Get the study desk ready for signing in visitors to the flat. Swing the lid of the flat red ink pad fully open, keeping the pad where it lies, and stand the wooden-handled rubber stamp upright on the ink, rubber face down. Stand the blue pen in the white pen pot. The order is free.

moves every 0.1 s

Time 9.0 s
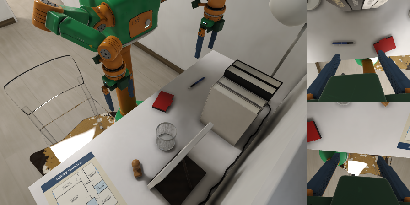C552 R472641360500600501429501430080e428569382 L552620410499600500429500429080e547569461

R500501502 L500501502
R499501501
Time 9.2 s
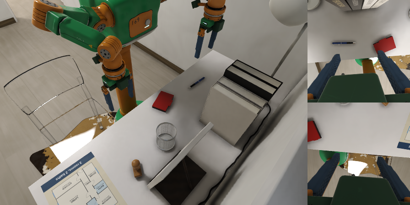C552 R471641360500600501429501430080e427569382 L552620410499600500429500429080e547569460

R496501499500502499500 L500501502
R491502495499506498500
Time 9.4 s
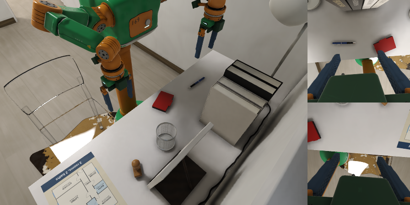C552 R470641360501600501427501431080e427570382 L552620410499600500429500429080e547569460

R485504492500510498500
R480508491501513497500
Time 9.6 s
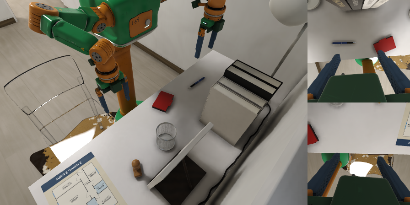C552 R468642358502600501424502435080e423571382 L552620410499600500429500429080e547569460

R478513492502515496500
R478519495503516495500
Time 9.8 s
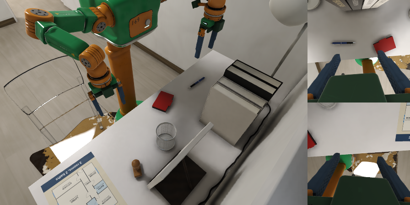C552 R462645356507600503416507447080e418576383 L552620410499600500429500429080e547569460

R482526501505516494500
R490534508507515493500e482537503
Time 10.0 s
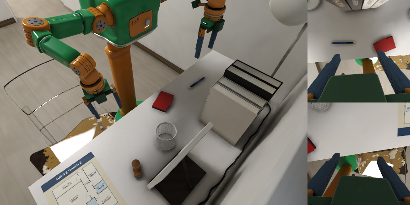C552 R459649356511599505412512454080e413583384 L552620410499600500429500429080e547569460

R502540515510511493500e490543500
R518543522511506494500e500551497
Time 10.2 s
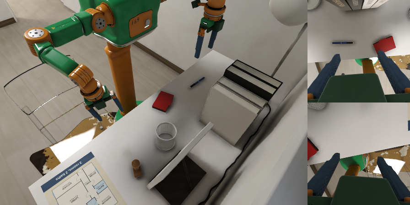C552 R460660360519597514409522465080e410592384 L552620410499600500429500429080e547569460

R534542529511501494500e513552493
R548536534510496495500e524548492
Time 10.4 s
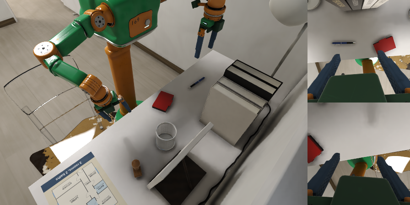C552 R469669366522595522410529466080e412604383 L552620410500600500429500429080e547569460

R558528538508490495500e535540489
R564520540504485496500e544531488
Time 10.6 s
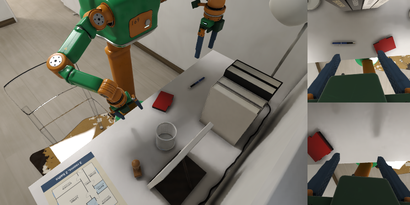C552 R482674375522593529414533460080e420614381 L552620410500600500429500429080e547569460

R564511539499481497500e551521489
R562503537494478498500e555511490
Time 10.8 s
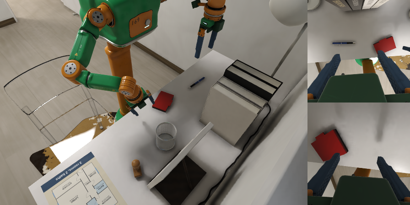C552 R495676383519593530422533447080e431619379 L552620410500600501429500429080e547569460

R556498532489478499500e555501492
R548494526486479499500e552493495
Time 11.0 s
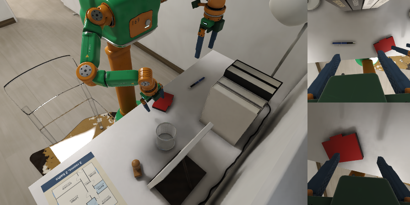C552 R506675389514596524432527432080e444620377 L552620410500600501429500429080e547569460

R541491520484480499500e547487499
R534490514483482499500e541483501
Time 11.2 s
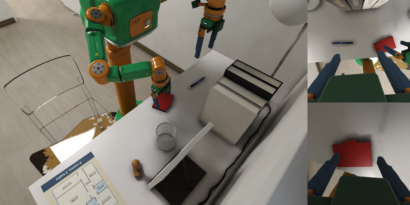C552 R515673393511598514443518420080e455618377 L552620410500600501429500429080e547569460

R527490509484486498500e533482502
R522491505486488498500e526484503
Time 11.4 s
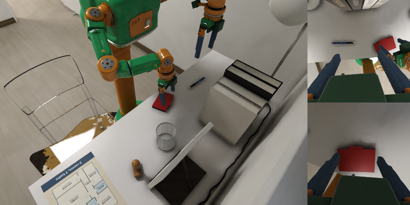C552 R519671394511599505450510414080e463614378 L552620410500600501429500429080e547569460

R516493503489491499500e518487503
R510495502492495499500e511490502
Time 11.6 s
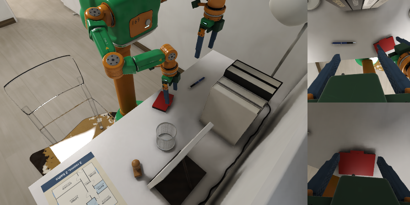C552 R523669395512599496457502410080e467611379 L552620410500600501429500429080e547569460

R505497501496498499500
hold
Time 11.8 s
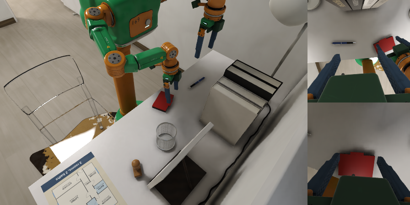C552 R524669394512599494458500409080e469610379 L552620410500600501429500429080e547569460

hold
hold
hold
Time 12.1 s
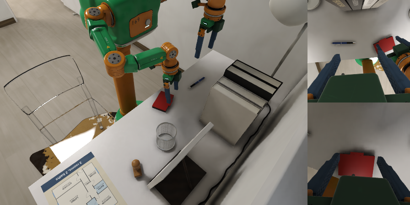C552 R524669394512599494458500409080e469610379 L552620410500600501429500429080e547569460

R500501502
R500502503
hold
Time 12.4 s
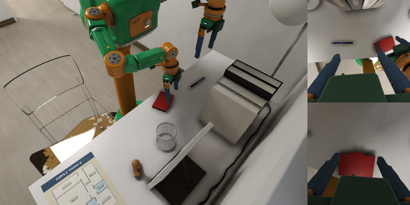C552 R524669395512599494458500409080e469610379 L552620410499600500429500429080e547569460

hold
hold
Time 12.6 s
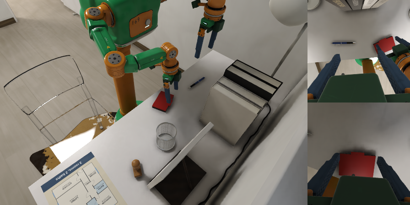C552 R524669395512599494458500409080e469611379 L552620410499600500429500429080e547569460

R500515501500500500468
R500527501
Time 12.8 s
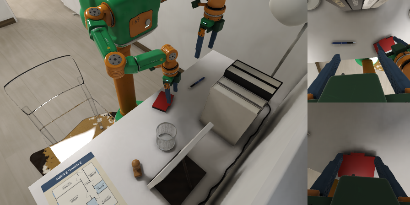C552 R524673395512599495458500409057e469612379 L552620410500600500429500429080e547569460

R500521501
R500508501
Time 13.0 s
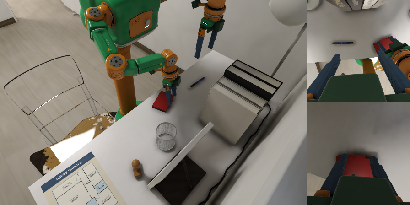C552 R524676395512599495458500409048e469614380 L552620410500600500429500429080e547569460

hold
hold
hold
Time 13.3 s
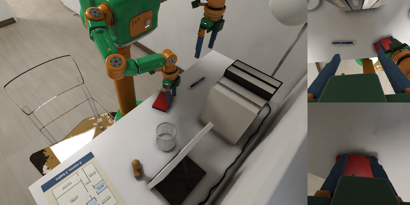C552 R524677395512599495458500409048e468614380 L552620410500600500429500429080e547569460

hold
R501511502499499500497
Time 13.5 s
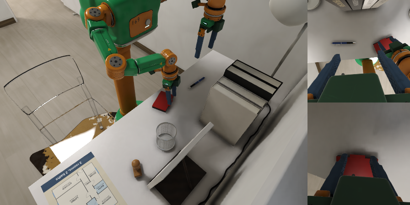C552 R524677395512599494458500409048e468614380 L552620410499600500429500429080e547569460

R503520502
R502520502500499500500
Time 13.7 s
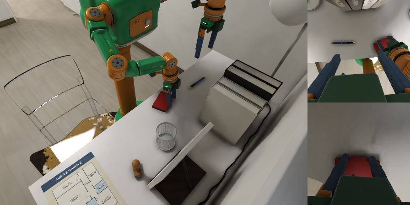C552 R524682395512599494458500409045e469616381 L552620410500600500429500429080e547569460

R501514502
R500509501
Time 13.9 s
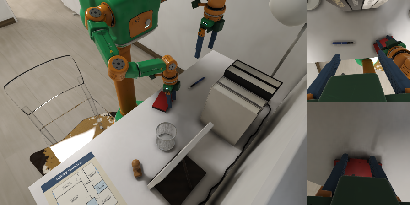C552 R524684395512599495459500409045e469617382 L552620410500600500429500429080e547569460

R500505501
hold
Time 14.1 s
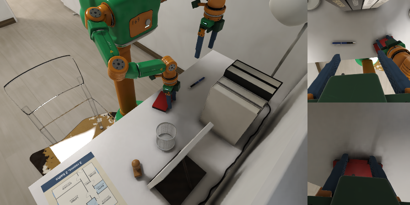C552 R524685395512599495459500409045e469618382 L552620410500600500429500429080e547569460

hold
R500501501
hold
R500501501500500500497
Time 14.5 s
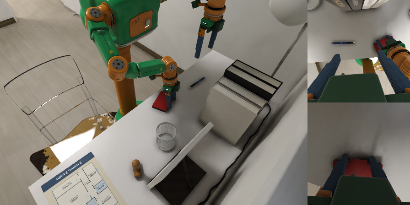C552 R524685395512599495459500409045e469618382 L552620410499600500429500429080e547569460

R500501501500500500496
hold
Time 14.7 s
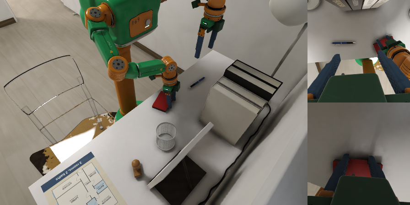C552 R524685395512599495459500409041e469618382 L552620410499600500429500429080e547569460

R500501501499500500497
hold
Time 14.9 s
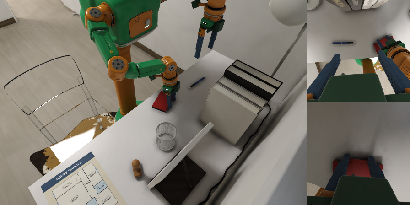C552 R524685395512599494459500409040e469618382 L552620410499600500429500429080e547569460

hold
R500500501
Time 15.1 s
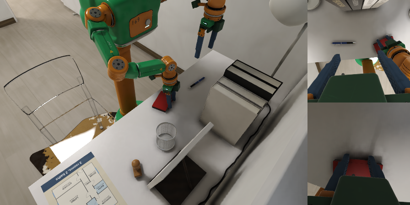C552 R524685395512599494459500409040e469618382 L552620410499600500429500429080e547569460

R500497501
R499494502500500500496
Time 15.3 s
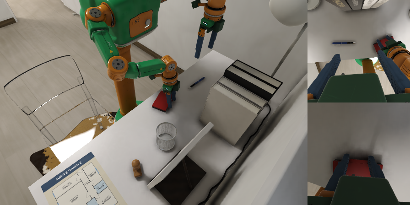C552 R524684395512599494459500409040e469618382 L552620410499600501429500429080e547569460

R498489503500500500509
R497485503
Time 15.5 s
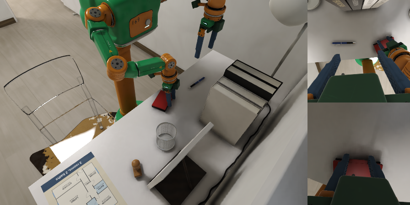C552 R524681396513599494459500409040e468617382 L552620410499600501429500429080e547569460

R494483504500500500509
R492483505
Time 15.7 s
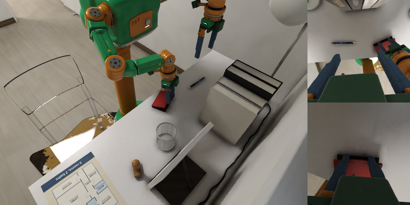C552 R523678396513599494459500409040e468616380 L552620410499600500429500429080e547569460

R490483506500500499500
R489485506498500497500
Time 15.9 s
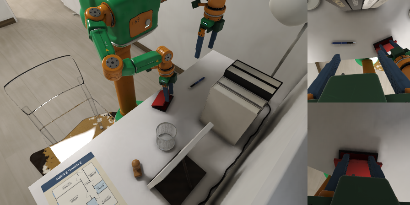C552 R521674397514599494459500409040e466614379 L552620410499600500429500429080e547569460

R489488506495500492500
R490491505494500488500
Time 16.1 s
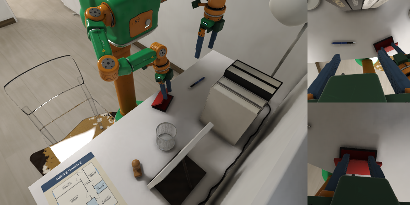C552 R518671398520598490459499409040e463614378 L552620410499600501429500429080e547569460

R494496504496500491500
R498500503
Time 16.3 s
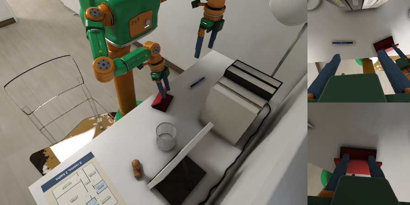C552 R517670399528595487459500409040e459614377 L552620410499600500429500429080e547569460

R500501502500500500500
hold
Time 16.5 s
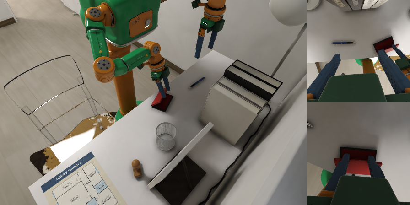C552 R517670399528595487459500409040e459614377 L552620410499600500429500429080e547569460

R500501501
R500501501500500500510
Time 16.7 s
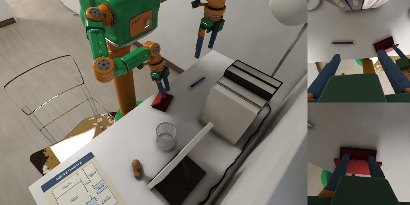C552 R517670399528595487459500409044e459614377 L552620410499600501429500429080e547569460

R500501501500500500508
R501501501500500501500
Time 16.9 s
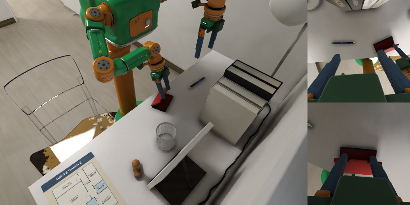C552 R517670399528595487459500409048e459614377 L552620410499600500429500429080e547569460

R504502499502500504500
R507505497504500508506
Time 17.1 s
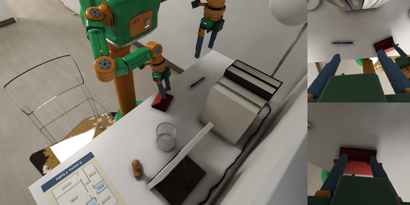C552 R517670398526596488459500409048e460614377 L552620410500600500429500429080e547569460

R506514498505500510500e516496504
R502521501504500510500
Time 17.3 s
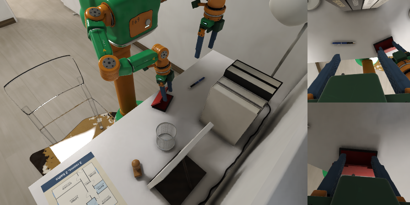C552 R519674398516598493459500409054e463614378 L552620410500600500429500429080e547569460

R493511505503500507500
R485495508
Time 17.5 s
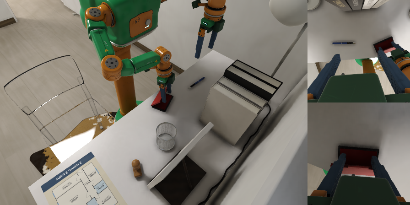C552 R517675399512599495459500409054e465614379 L552620410500600501429500429080e547569460

R481487510501500501500
R480487510501500502500
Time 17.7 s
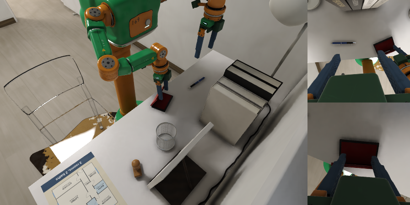C552 R513672401511599496459501409054e463613377 L552620410499600500429500429080e547569460

R478490511501500504500
R476495512501500504500
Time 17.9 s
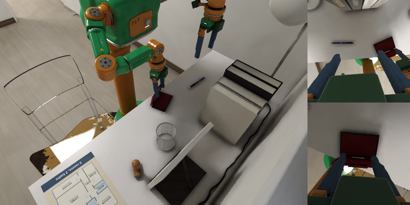C552 R509670402510599496459500409054e461612377 L552620410499600500429500429080e547569460

R475502513501500504500
R475508513502500504500
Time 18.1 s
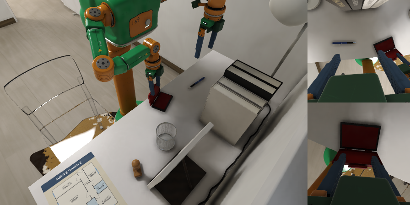C552 R504670404508600497459500409054e459613376 L552620410499600501429500429080e547569460

R477513512502500504500
R479516511502500504500
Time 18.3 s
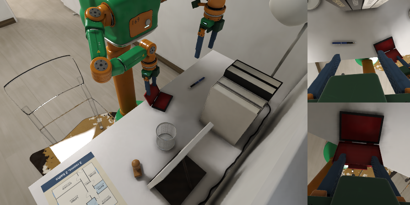C552 R498673407505600498459500409054e456614376 L552620410499600500429500429080e547569460

R483518509502500504500
R486519507501500504500
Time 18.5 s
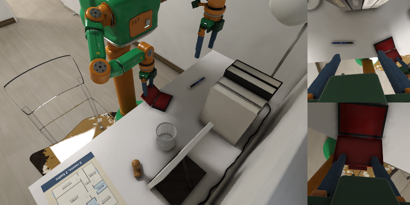C552 R495677409502600500459501409054e455616376 L552620410499600500429500429080e547569460

R491518505
R494517504
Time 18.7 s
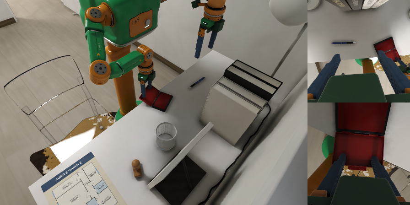C552 R493681409501600500459500409054e454618377 L552620410499600500429500429080e547569460

R496514503
R498511502
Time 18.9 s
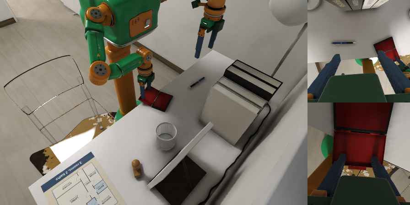C552 R492683410500600500459500409054e453620378 L552620410499600500429500429080e547569460

R500507502
R500503501
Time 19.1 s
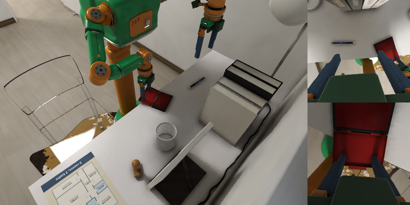C552 R492685410500600500459500409054e453620378 L552620410499600500429500429080e547569460

hold
hold
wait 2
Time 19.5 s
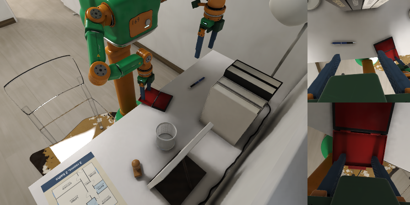C552 R492684410501600500459500409054e453620378 L552620410499600500429500429080e547569460

R500497501
R500491500
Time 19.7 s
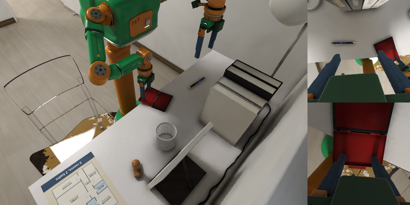C552 R492683410501600500459500409054e453620378 L552620410499600500429500429080e547569460

R499479495500502500500
R499471488499503499500
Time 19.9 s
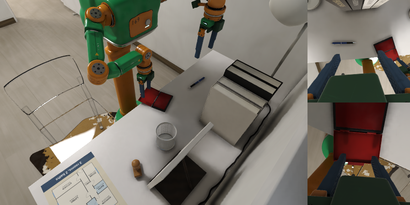C552 R492678408501600500457500410054e452618377 L552620410499600500429500429080e547569460

R498476475496506497500
R496485462495509496500
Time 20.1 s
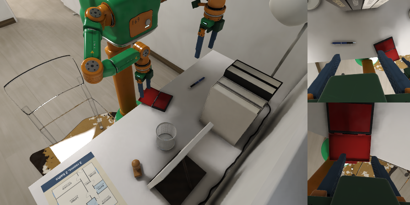C552 R492673402504600497453499412054e449614375 L552620410499600500429500429080e547569460

R495491454494511495500
R495494450493511494500e467483498
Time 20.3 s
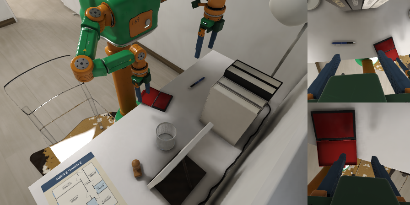C552 R491671391507599493446498416054e442611374 L552620410499600500429500429080e547569460

R495494448492512493500e468483500
R494494448492512494500
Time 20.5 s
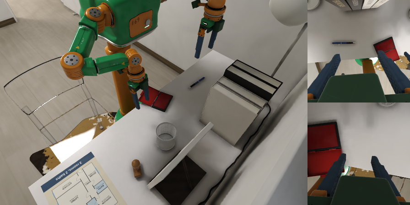C552 R489670380511599487439497421054e435608374 L552620410499600500429500429080e547569460

R495494449493512494500
R495494448493512494500
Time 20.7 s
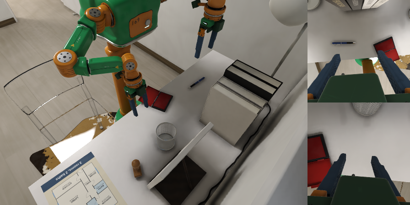C552 R489669369514597482432496427054e430606374 L552620410499600500429500429080e547569460

R494494448492512494500
R494494448492512494500
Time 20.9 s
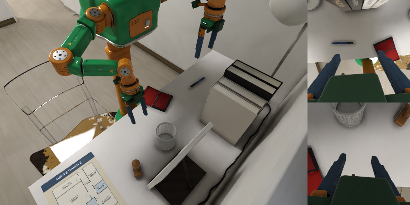C552 R488668361516596478428496431054e427604375 L552620410499600500429500429080e547569460

R494494447492512493500
R493494447492512493500
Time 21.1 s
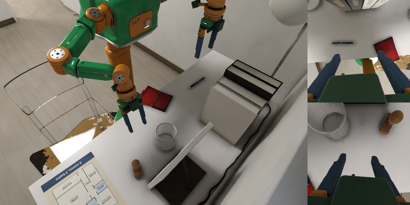C552 R486666347519594471421497439054e426604376 L552620410499600500429500429080e547569460

R493493447492512494500
R493492447491512494497
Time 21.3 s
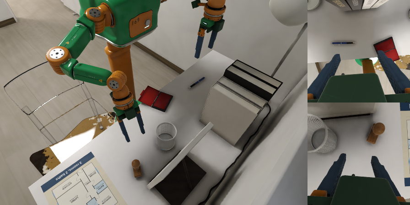C552 R485665336520592465416498446052e425604376 L552620410500600500429500429080e547569460

R494493447491512493497
R494493451492511494500
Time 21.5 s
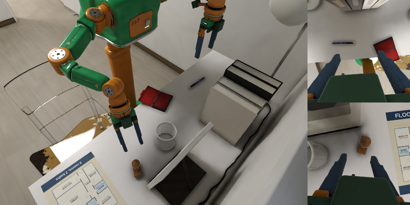C552 R484664325521589459411500454051e426604375 L552620410500600500429500429080e547569460

R495495469495507496500
R498498488
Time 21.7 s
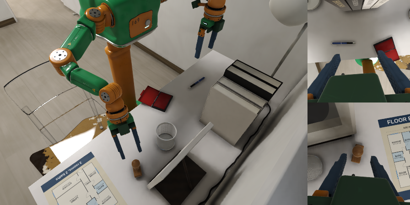C552 R483663320521587457410501457051e428604375 L552620410500600500429500429080e547569460

R499500499498501500500
hold
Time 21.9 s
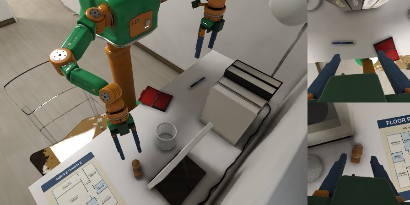C552 R483663319521587455409500458051e428604375 L552620410500600500429500429080e547569461

R500500501
hold
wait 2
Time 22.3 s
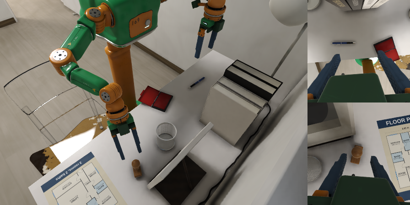C552 R483663319521587455409500458051e428604375 L552620410499600501429500429080e547569460

R500500501
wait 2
R503510499
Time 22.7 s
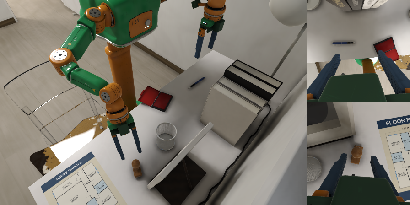C552 R483663319521587455409500458051e428604375 L552620410499600500429500429080e547569460

R506521497
R507526494
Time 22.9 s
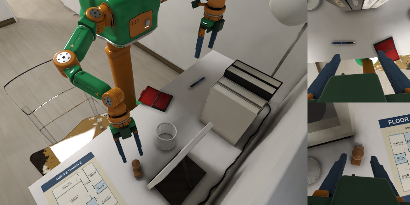C552 R484667318521587455409500458051e430606375 L552620410500600500429500429080e547569460

R506526492499500500500e513507499
R504520493e513505498
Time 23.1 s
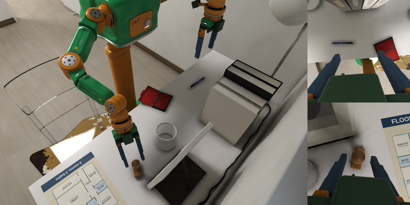C552 R486674316521587455409500458051e434608374 L552620410500600500429500429080e547569460

R502513495
R501508498
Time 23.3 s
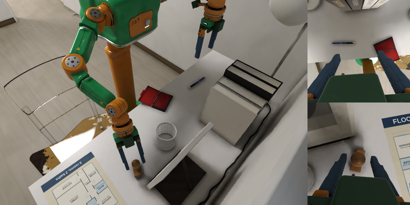C552 R486676315521587455409500458051e436609374 L552620410500600500429500429080e547569461

hold
R501501501
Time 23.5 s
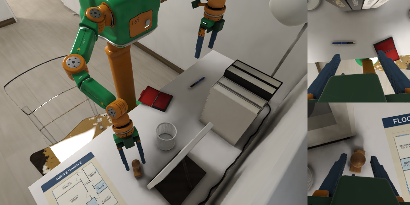C552 R486676315521587455409500458051e436610374 L552620410500600500429500429080e547569461

R501500501500500500460
R500500501500500500460
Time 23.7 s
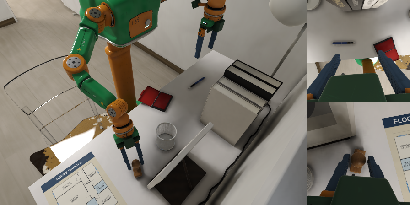C552 R486676314521587455409500458031e436610374 L552620410499600500429500429080e547569461

R500500501500500500462
hold
hold
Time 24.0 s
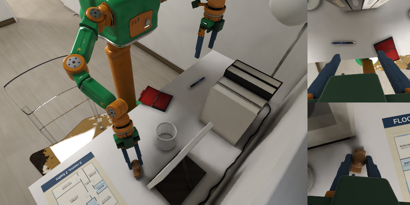C552 R486676314521587455409500458030e437610374 L552620410499600500429500429080e547569460

hold
R501484504500501500500
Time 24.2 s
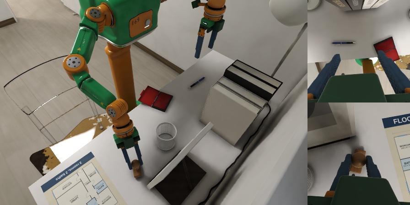C552 R486676315521587455409500458030e437610374 L552620410499600501429500429080e547569460

R501467508500502500500
R502457513500503500500
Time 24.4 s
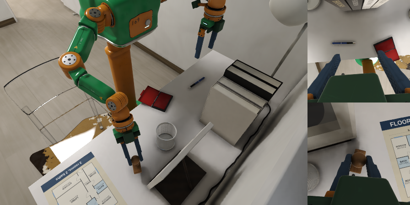C552 R487667316520587454409500459030e434607374 L552620410499600501429500429080e547569460

R504457517500504500500
R507459523500506500500
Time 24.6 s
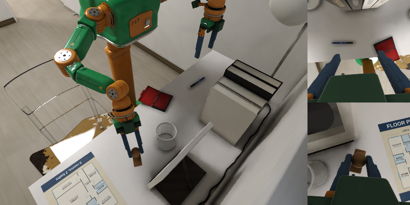C552 R488658320519586453407500463030e432604374 L552620410499600501429500429080e547569460

R509464529500508500500
R510473535501509500500
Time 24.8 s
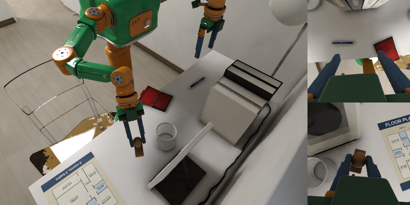C552 R490650326516586451405500469030e432602374 L552620410499600501429500429080e547569460

R512484540501509500500
R514493546501510500500e516495496
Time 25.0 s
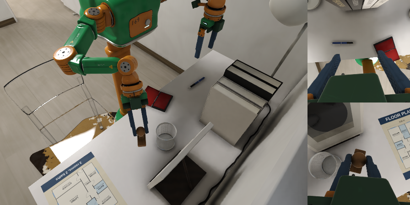C552 R492647335513586451403500475030e433601373 L552620410499600501429500429080e547569460

R515498550501512500500
R515501551501512501500
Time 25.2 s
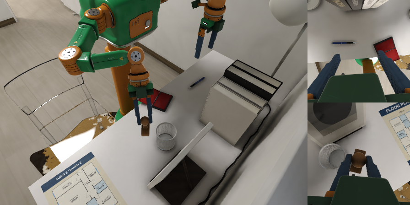C552 R495647345509586449401500484030e438601372 L552620410499600501429500429080e546570460

R516502552502512501500
R516502552502511500500e540496501
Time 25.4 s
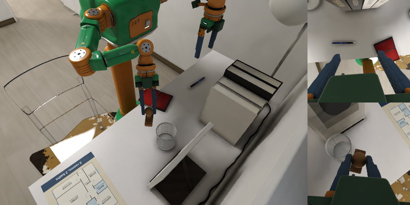C552 R498647353505586449400500490030e446602372 L552620410500600501429500429080e546570460

R516502552501511500500e541488503
R515503552501512500500e544485507
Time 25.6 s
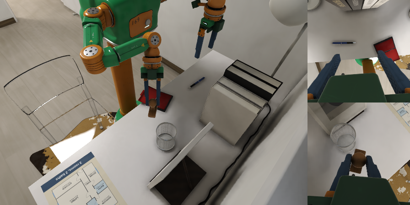C552 R502647366500586449400500500030e454600372 L552620410500600501429500429080e547569460

R515505551502512500500e546484512
R514510548502511500500e543483517 Le498498499
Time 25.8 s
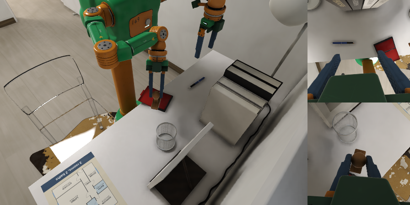C552 R505648377496586449400500509030e465597375 L552620410500600501429500429080e547569460

R513515545501510500500e541485521
R512521542501509500500e537490523
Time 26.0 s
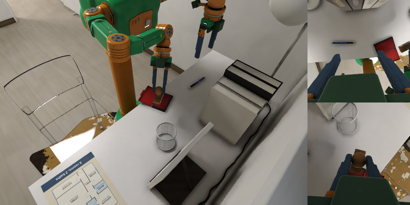C552 R508652385492586449401500516030e474594380 L552620410500600501429500429080e547569460

R511528539502509500500e533495525
R511535535502509500500e528507524
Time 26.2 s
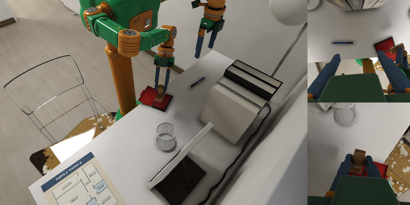C552 R510658393488586450403500522030e482593386 L552620410500600501429500429080e547569460

R510536530501507499500e522516522
R506524520501504499500e512514514
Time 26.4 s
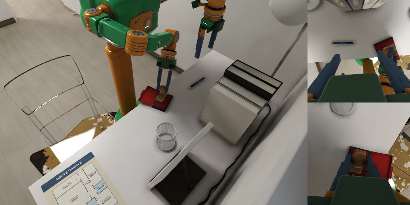C552 R512665399486586451404500527030e487597391 L552620410500600501429500429080e546569460

R502510509e503505504
hold
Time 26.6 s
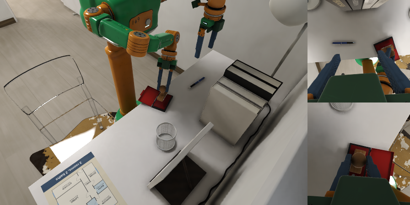C552 R512666400486586452404500527030e488599392 L552620410500600501429500429080e546569460

hold
hold
hold
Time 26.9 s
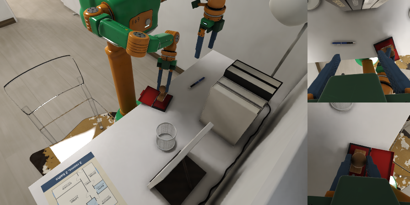C552 R512666400486587452404500527030e488599392 L552620410499600501429500429080e547569460

R501511501
R501521500
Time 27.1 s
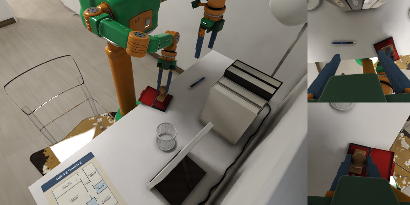C552 R512666400486587452404500527030e488600393 L552620410499600500429500429080e547569460

R501520500500499500500
R501513501500499499500
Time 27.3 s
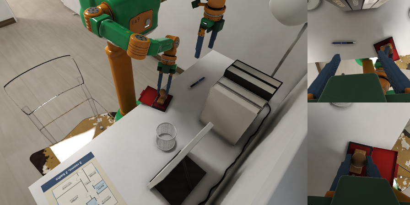C552 R512672399486586452404499527030e488603393 L552620410500600500429500429080e547569460

hold
R501505502501500500518
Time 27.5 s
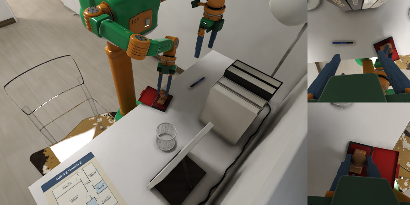C552 R512672399487586451404501527030e488603393 L552620410500600500429500429080e547569460

R501505501501500500500
hold
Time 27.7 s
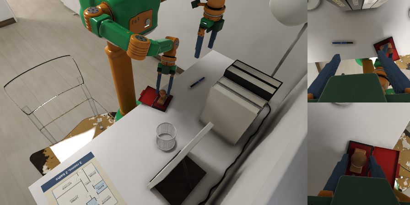C552 R512673399487586451404500527048e488603393 L552620410500600500429500429080e547569460

hold
hold
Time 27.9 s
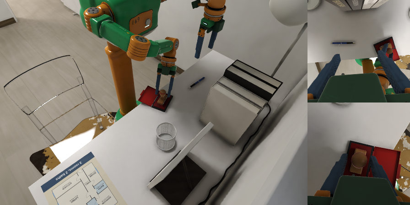C552 R512673399487587452404500527048e488603393 L552620410499600501429500429080e547569460

hold
hold
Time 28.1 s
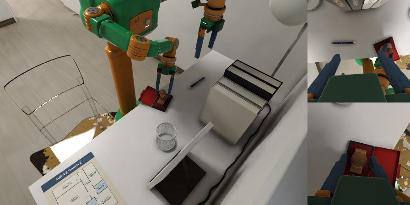C552 R513673399487587452404500527048e488603393 L552620410499600500429500429080e547569460

hold
R503484510 L509501520
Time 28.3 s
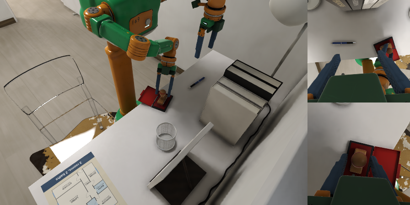C552 R512673399487587452404500527048e488603393 L552620411500600501429500429080e547569460

R508469519502501499500 L519501540
R514471524505503496500 L524501550
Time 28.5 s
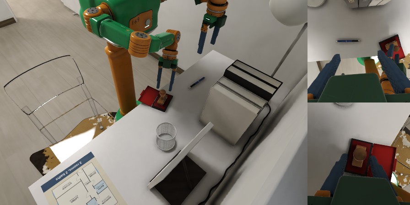C552 R515665404488588454404501528048e489600394 L557620420500600500429500429080e552568469

R517484523509506494495 L524501550
R522498519514509491500 L522501548
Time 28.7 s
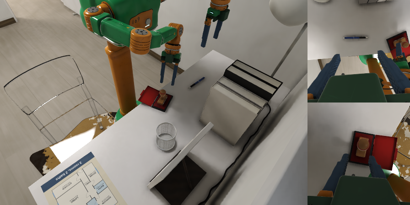C552 R518662409490592462406503533043e490598395 L562620430499600499429499429080e556568479

R527509517518512488497 L523501546
R531515517521513486500 L524502547
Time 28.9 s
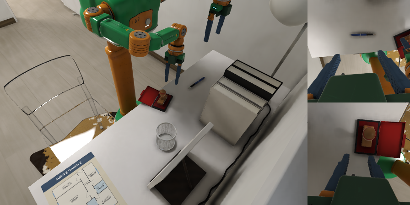C552 R524665412495597476410506542040e489600394 L567620440499600499429499429080e558570488

R532517518521513486497e491511491 L524502548
R532516519521513485500e492512492 L523501549
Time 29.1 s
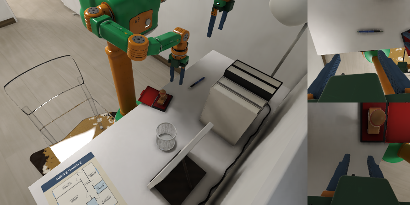C552 R531668416503600491415507552037e488603392 L572620449499600499429499429080e559572496

R532515519521513485496 L523501549
R533514519521513485500 L523501548e496509530
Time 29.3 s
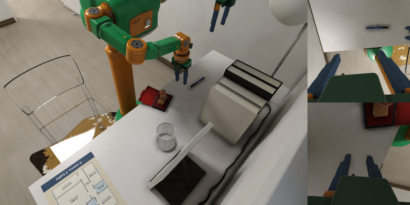C552 R537671420512599506421506561033e486606391 L576620460499600499429498429080e559576504

R533514518521513485497 L524501548
R533514517521513485500 L524501548
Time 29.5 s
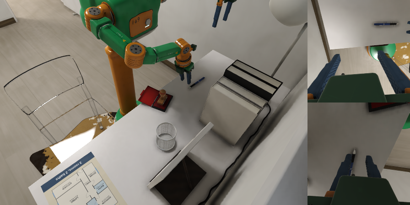C552 R544674424523596519428504569030e484611391 L581620469499600499429498430080e558578510

R531513514520513485500 L522502545
R520508509513509490500 L513502529
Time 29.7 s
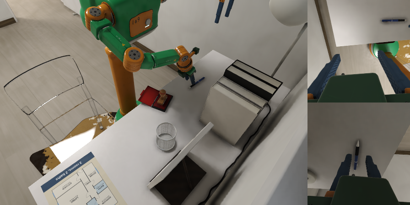C552 R549676426531591527433501574030e483616392 L585620476499600499429498429080e557581514

R508503503 L505501511
L501501502
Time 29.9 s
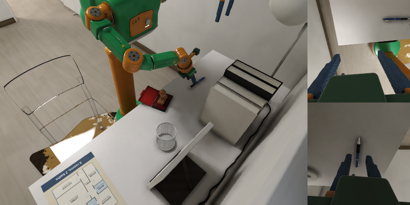C552 R551676427535589530435500576030e482617392 L586620479499600500429499429080e557582515

R500501500500500499500 L500501500
R500501500
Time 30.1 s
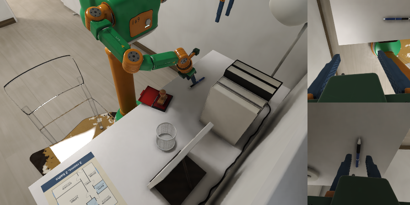C552 R551676427536588530435500576030e482617392 L586620479499600500429500429080e557581515

hold
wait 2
R500502500
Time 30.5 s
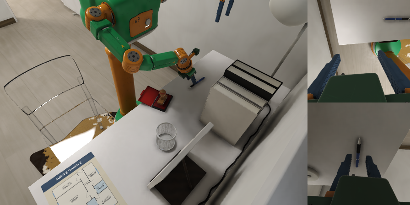C552 R551676427536588530435500576030e482617392 L586620479500600500429500429080e557581515

L500502501
hold
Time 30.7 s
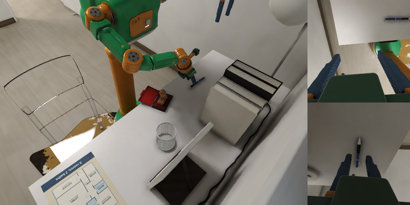C552 R551677427536588530435500576030e481618392 L586620479500600500429500429080e557581515

hold
hold
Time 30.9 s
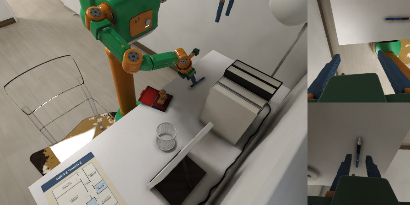C552 R551677427536588530435500576030e481618392 L586620479500600500429500429080e557582515

R502516502 L500501500
R504530503
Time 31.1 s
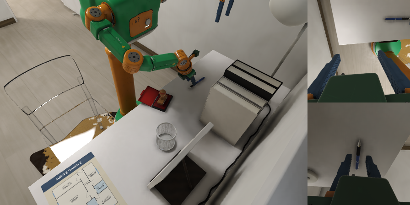C552 R551679427536588530435500576030e482619393 L586620479500600500429500429080e557581515

R504528502
R503516501
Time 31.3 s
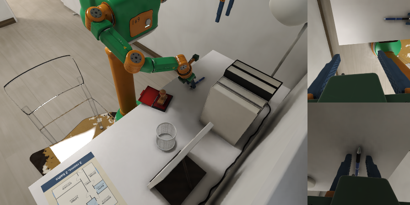C552 R552686428535588530435500576030e483622396 L586620479500600500429500429080e557581515

R502509501
R501506501
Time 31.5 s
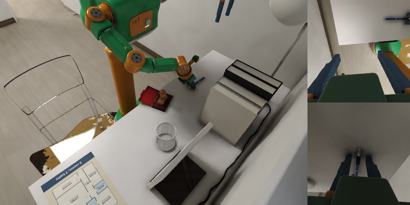C552 R552687428536588530435500576030e483622397 L586620479500600500429500429080e557581515

hold
hold
R500502500500500500470
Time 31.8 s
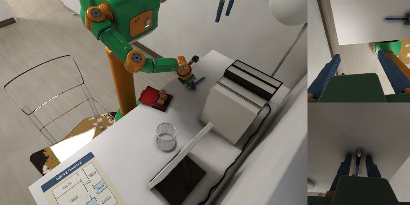C552 R552687428536588530435500576030e483623397 L586620479500600500429500429080e557581515

hold
hold
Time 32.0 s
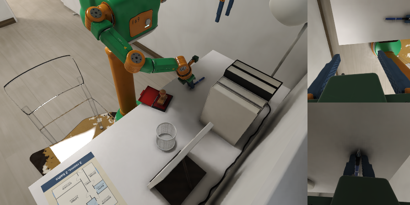C552 R552687428536588530435500576009e483623397 L586620479500600500429500429080e557581515

hold
hold
hold
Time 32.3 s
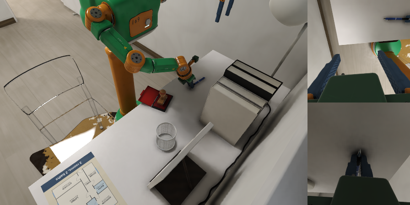C552 R552687428536588530435500576008e483623397 L586620479500600500429500429080e557581515

hold
hold
R499484496497498502500
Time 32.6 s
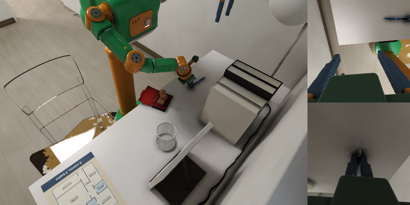C552 R552687428536588530435500576008e483623397 L586620479500600500429500429080e557581515

R496467491493497504500
R492461484491496506500e507467486
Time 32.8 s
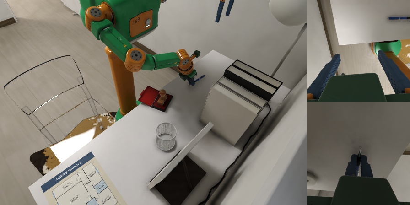C552 R551678425532591525433503574008e484618394 L586620479500600500429500429080e557581515

R488463477489494508500
R484463470487493509500
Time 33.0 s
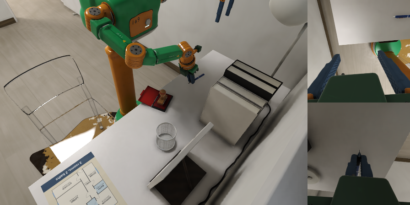C552 R548670420526595519429505571008e485611392 L586620479500600500429500429080e557581515

R482464465486493510500
R481465463485493511500
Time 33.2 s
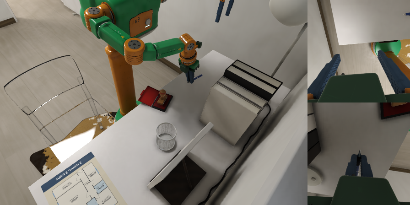C552 R545663412519598510426508566008e485605390 L586620479500600500429500429080e557581515

R481465462484493511500
R480466460484493511500
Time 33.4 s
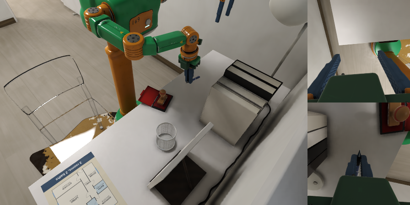C552 R541655404512599500422509561008e485599389 L586620479499600500429500429080e557581515

R479468459484493511500
R479472457484493511500
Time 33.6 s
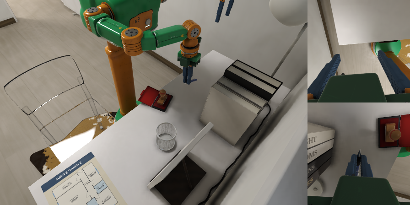C552 R538650397506599492419510558008e485594388 L586620479500600500429500429080e557581515

R479474456484493511500
R478476454484493510500
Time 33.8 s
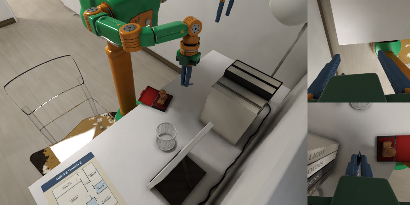C552 R533643385499598479414510551008e484590388 L586620479500600500429500429080e557581515

R478478453483493510500e493481497
R477481451483493511500e492482497
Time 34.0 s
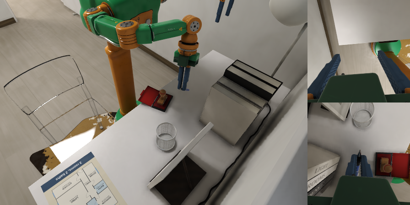C552 R528638375493594467411510545008e482587387 L586620479500600500429500429080e557582515

R476483450483493511500
R476484449483493511500
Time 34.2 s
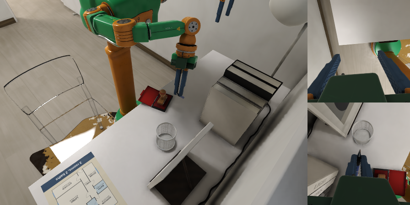C552 R525636367490591459409508541008e480584386 L586620479500600500429500429080e557581515

R476485449483493511500
R477488450484493510500
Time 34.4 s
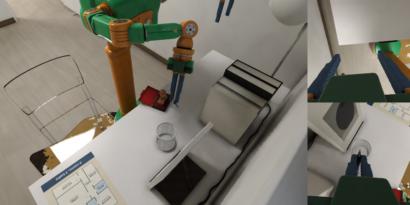C552 R519632354485583446406505534008e477583384 L586620479500600500429500429080e557581515

R478491453485493509500
R480500457487494508500
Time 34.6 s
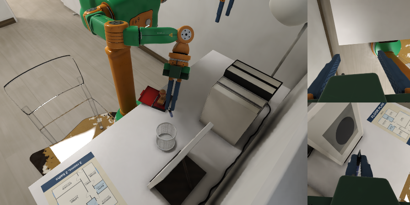C552 R516630346483577439405503530008e474583381 L586620479500600500429500429080e557581515

R484507465490496506500
R491507479
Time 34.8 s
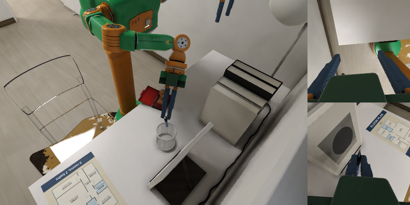C552 R512632337482571432404500526008e472585380 L586620479500600500429500429080e557581515

R497503493498499501500
hold
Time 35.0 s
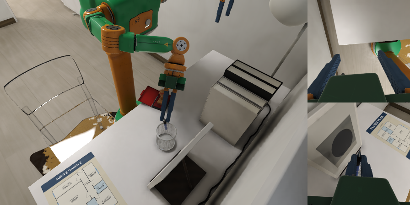C552 R511632336482571432403500526008e471586379 L586620479500600500429500429080e557581515

hold
hold
hold
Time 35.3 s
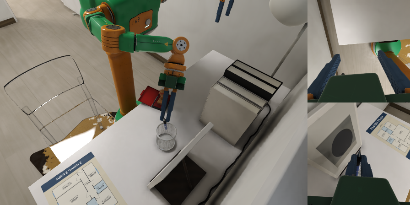C552 R511632336482571432403500526008e471586379 L586620479500600500429500429080e557581515

R500515502
R500530504e504508500
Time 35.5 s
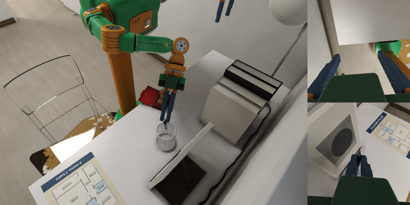C552 R511635336482571432403500526008e471587379 L586620479500600500429500429080e557581515

R501537504e505514500
R501536504e505516500
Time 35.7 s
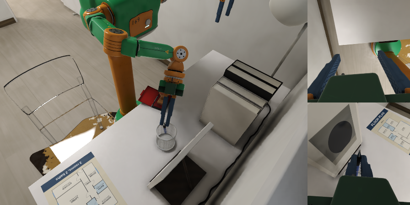C552 R511640337482570431403500526008e472590379 L586620479500600500429500429080e557582515

R500537504e505518500
R501535504500500500500e505516502
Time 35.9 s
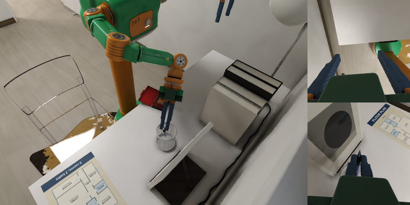C552 R512650337482570431403500526008e473594379 L586620479500600500429500429080e557581515

R501528504
R501520503
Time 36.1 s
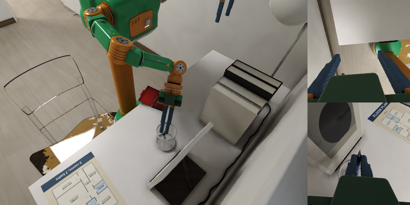C552 R512655338481570431403500526008e475597380 L586620479500600501429500429080e557581515

R501512502
R500507501
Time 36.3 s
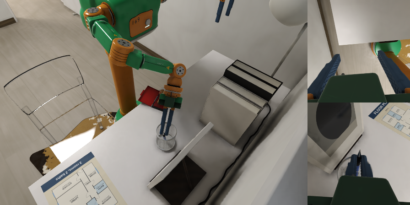C552 R512659338481570431403500526008e475599381 L586620479500600500429500429080e557581515

R500503501
R500501501500500500520
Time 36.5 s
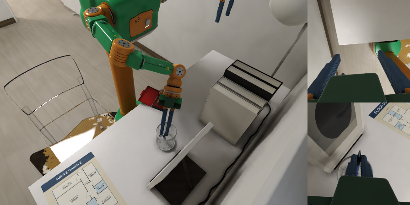C552 R512660338482570431403500526008e475599381 L586620479500600500429500429080e557581515

hold
hold
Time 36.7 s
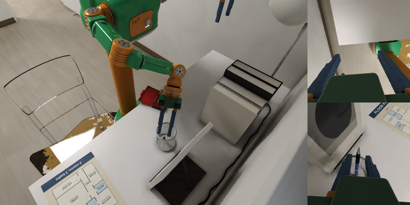C552 R512660338482571432403500526028e475599381 L586620479500600500429500429080e557581515

hold
hold
hold
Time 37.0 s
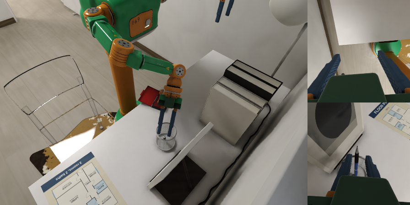C552 R512660338482571432403500526028e475599381 L586620479500600500429500429080e557581515

R502486509
R503471517
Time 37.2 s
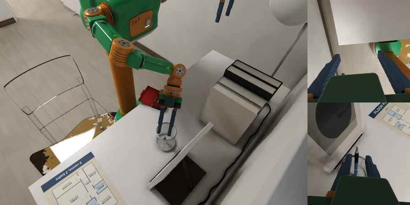C552 R512658339482571432403500526028e475598380 L586620479500600501429500429080e557581515

R501463522
R497462522
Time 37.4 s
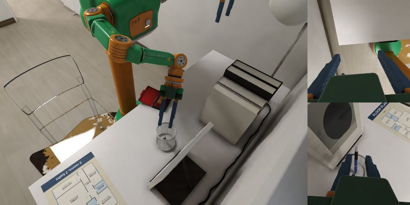C552 R513650344482571432403500525028e474594380 L586620479500600501429500429080e557581515

R492462522e493473499
R488464521e492472500
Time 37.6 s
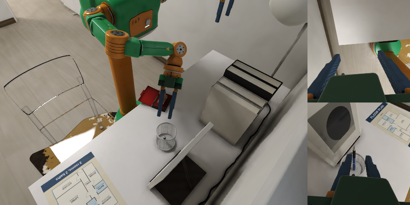C552 R511642348483571431403501525028e472589379 L586620479499600501429500429080e557581515

R491477514e494480501
R496492506e500491502
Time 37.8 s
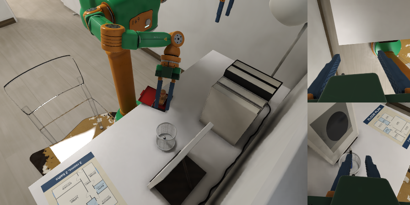C552 R509636351483571431403501525028e471584379 L586620479499600501429500429080e557581515

hold
hold
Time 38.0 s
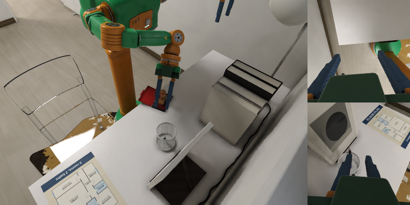C552 R509636352482571431403500526028e471584380 L586620479500600500429500429080e557581515

hold
hold
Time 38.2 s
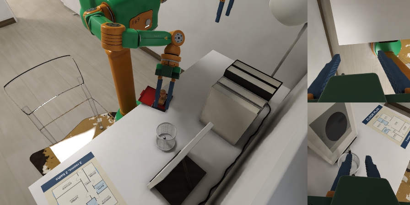C552 R509636351482570431403500526028e471584380 L586620479500600500429500429080e557581515

hold
hold
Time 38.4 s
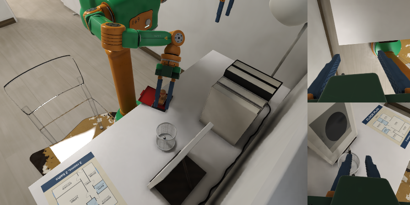C552 R509636351481570431403500526028e471584380 L586620479500600500429500429080e557581515

hold
hold
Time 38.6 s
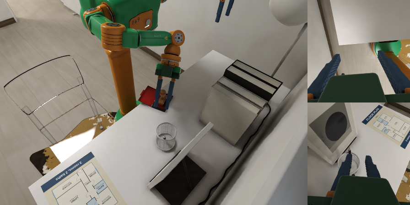C552 R509636351481570431403500526028e471584380 L586620479500600500429500429080e557581515

hold
hold
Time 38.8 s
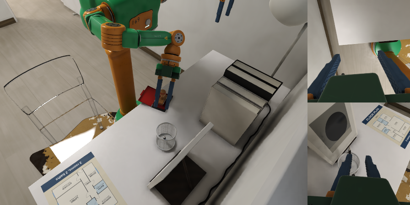C552 R509636351481570432403500526028e471584380 L586620479500600500429500429080e557581515

done
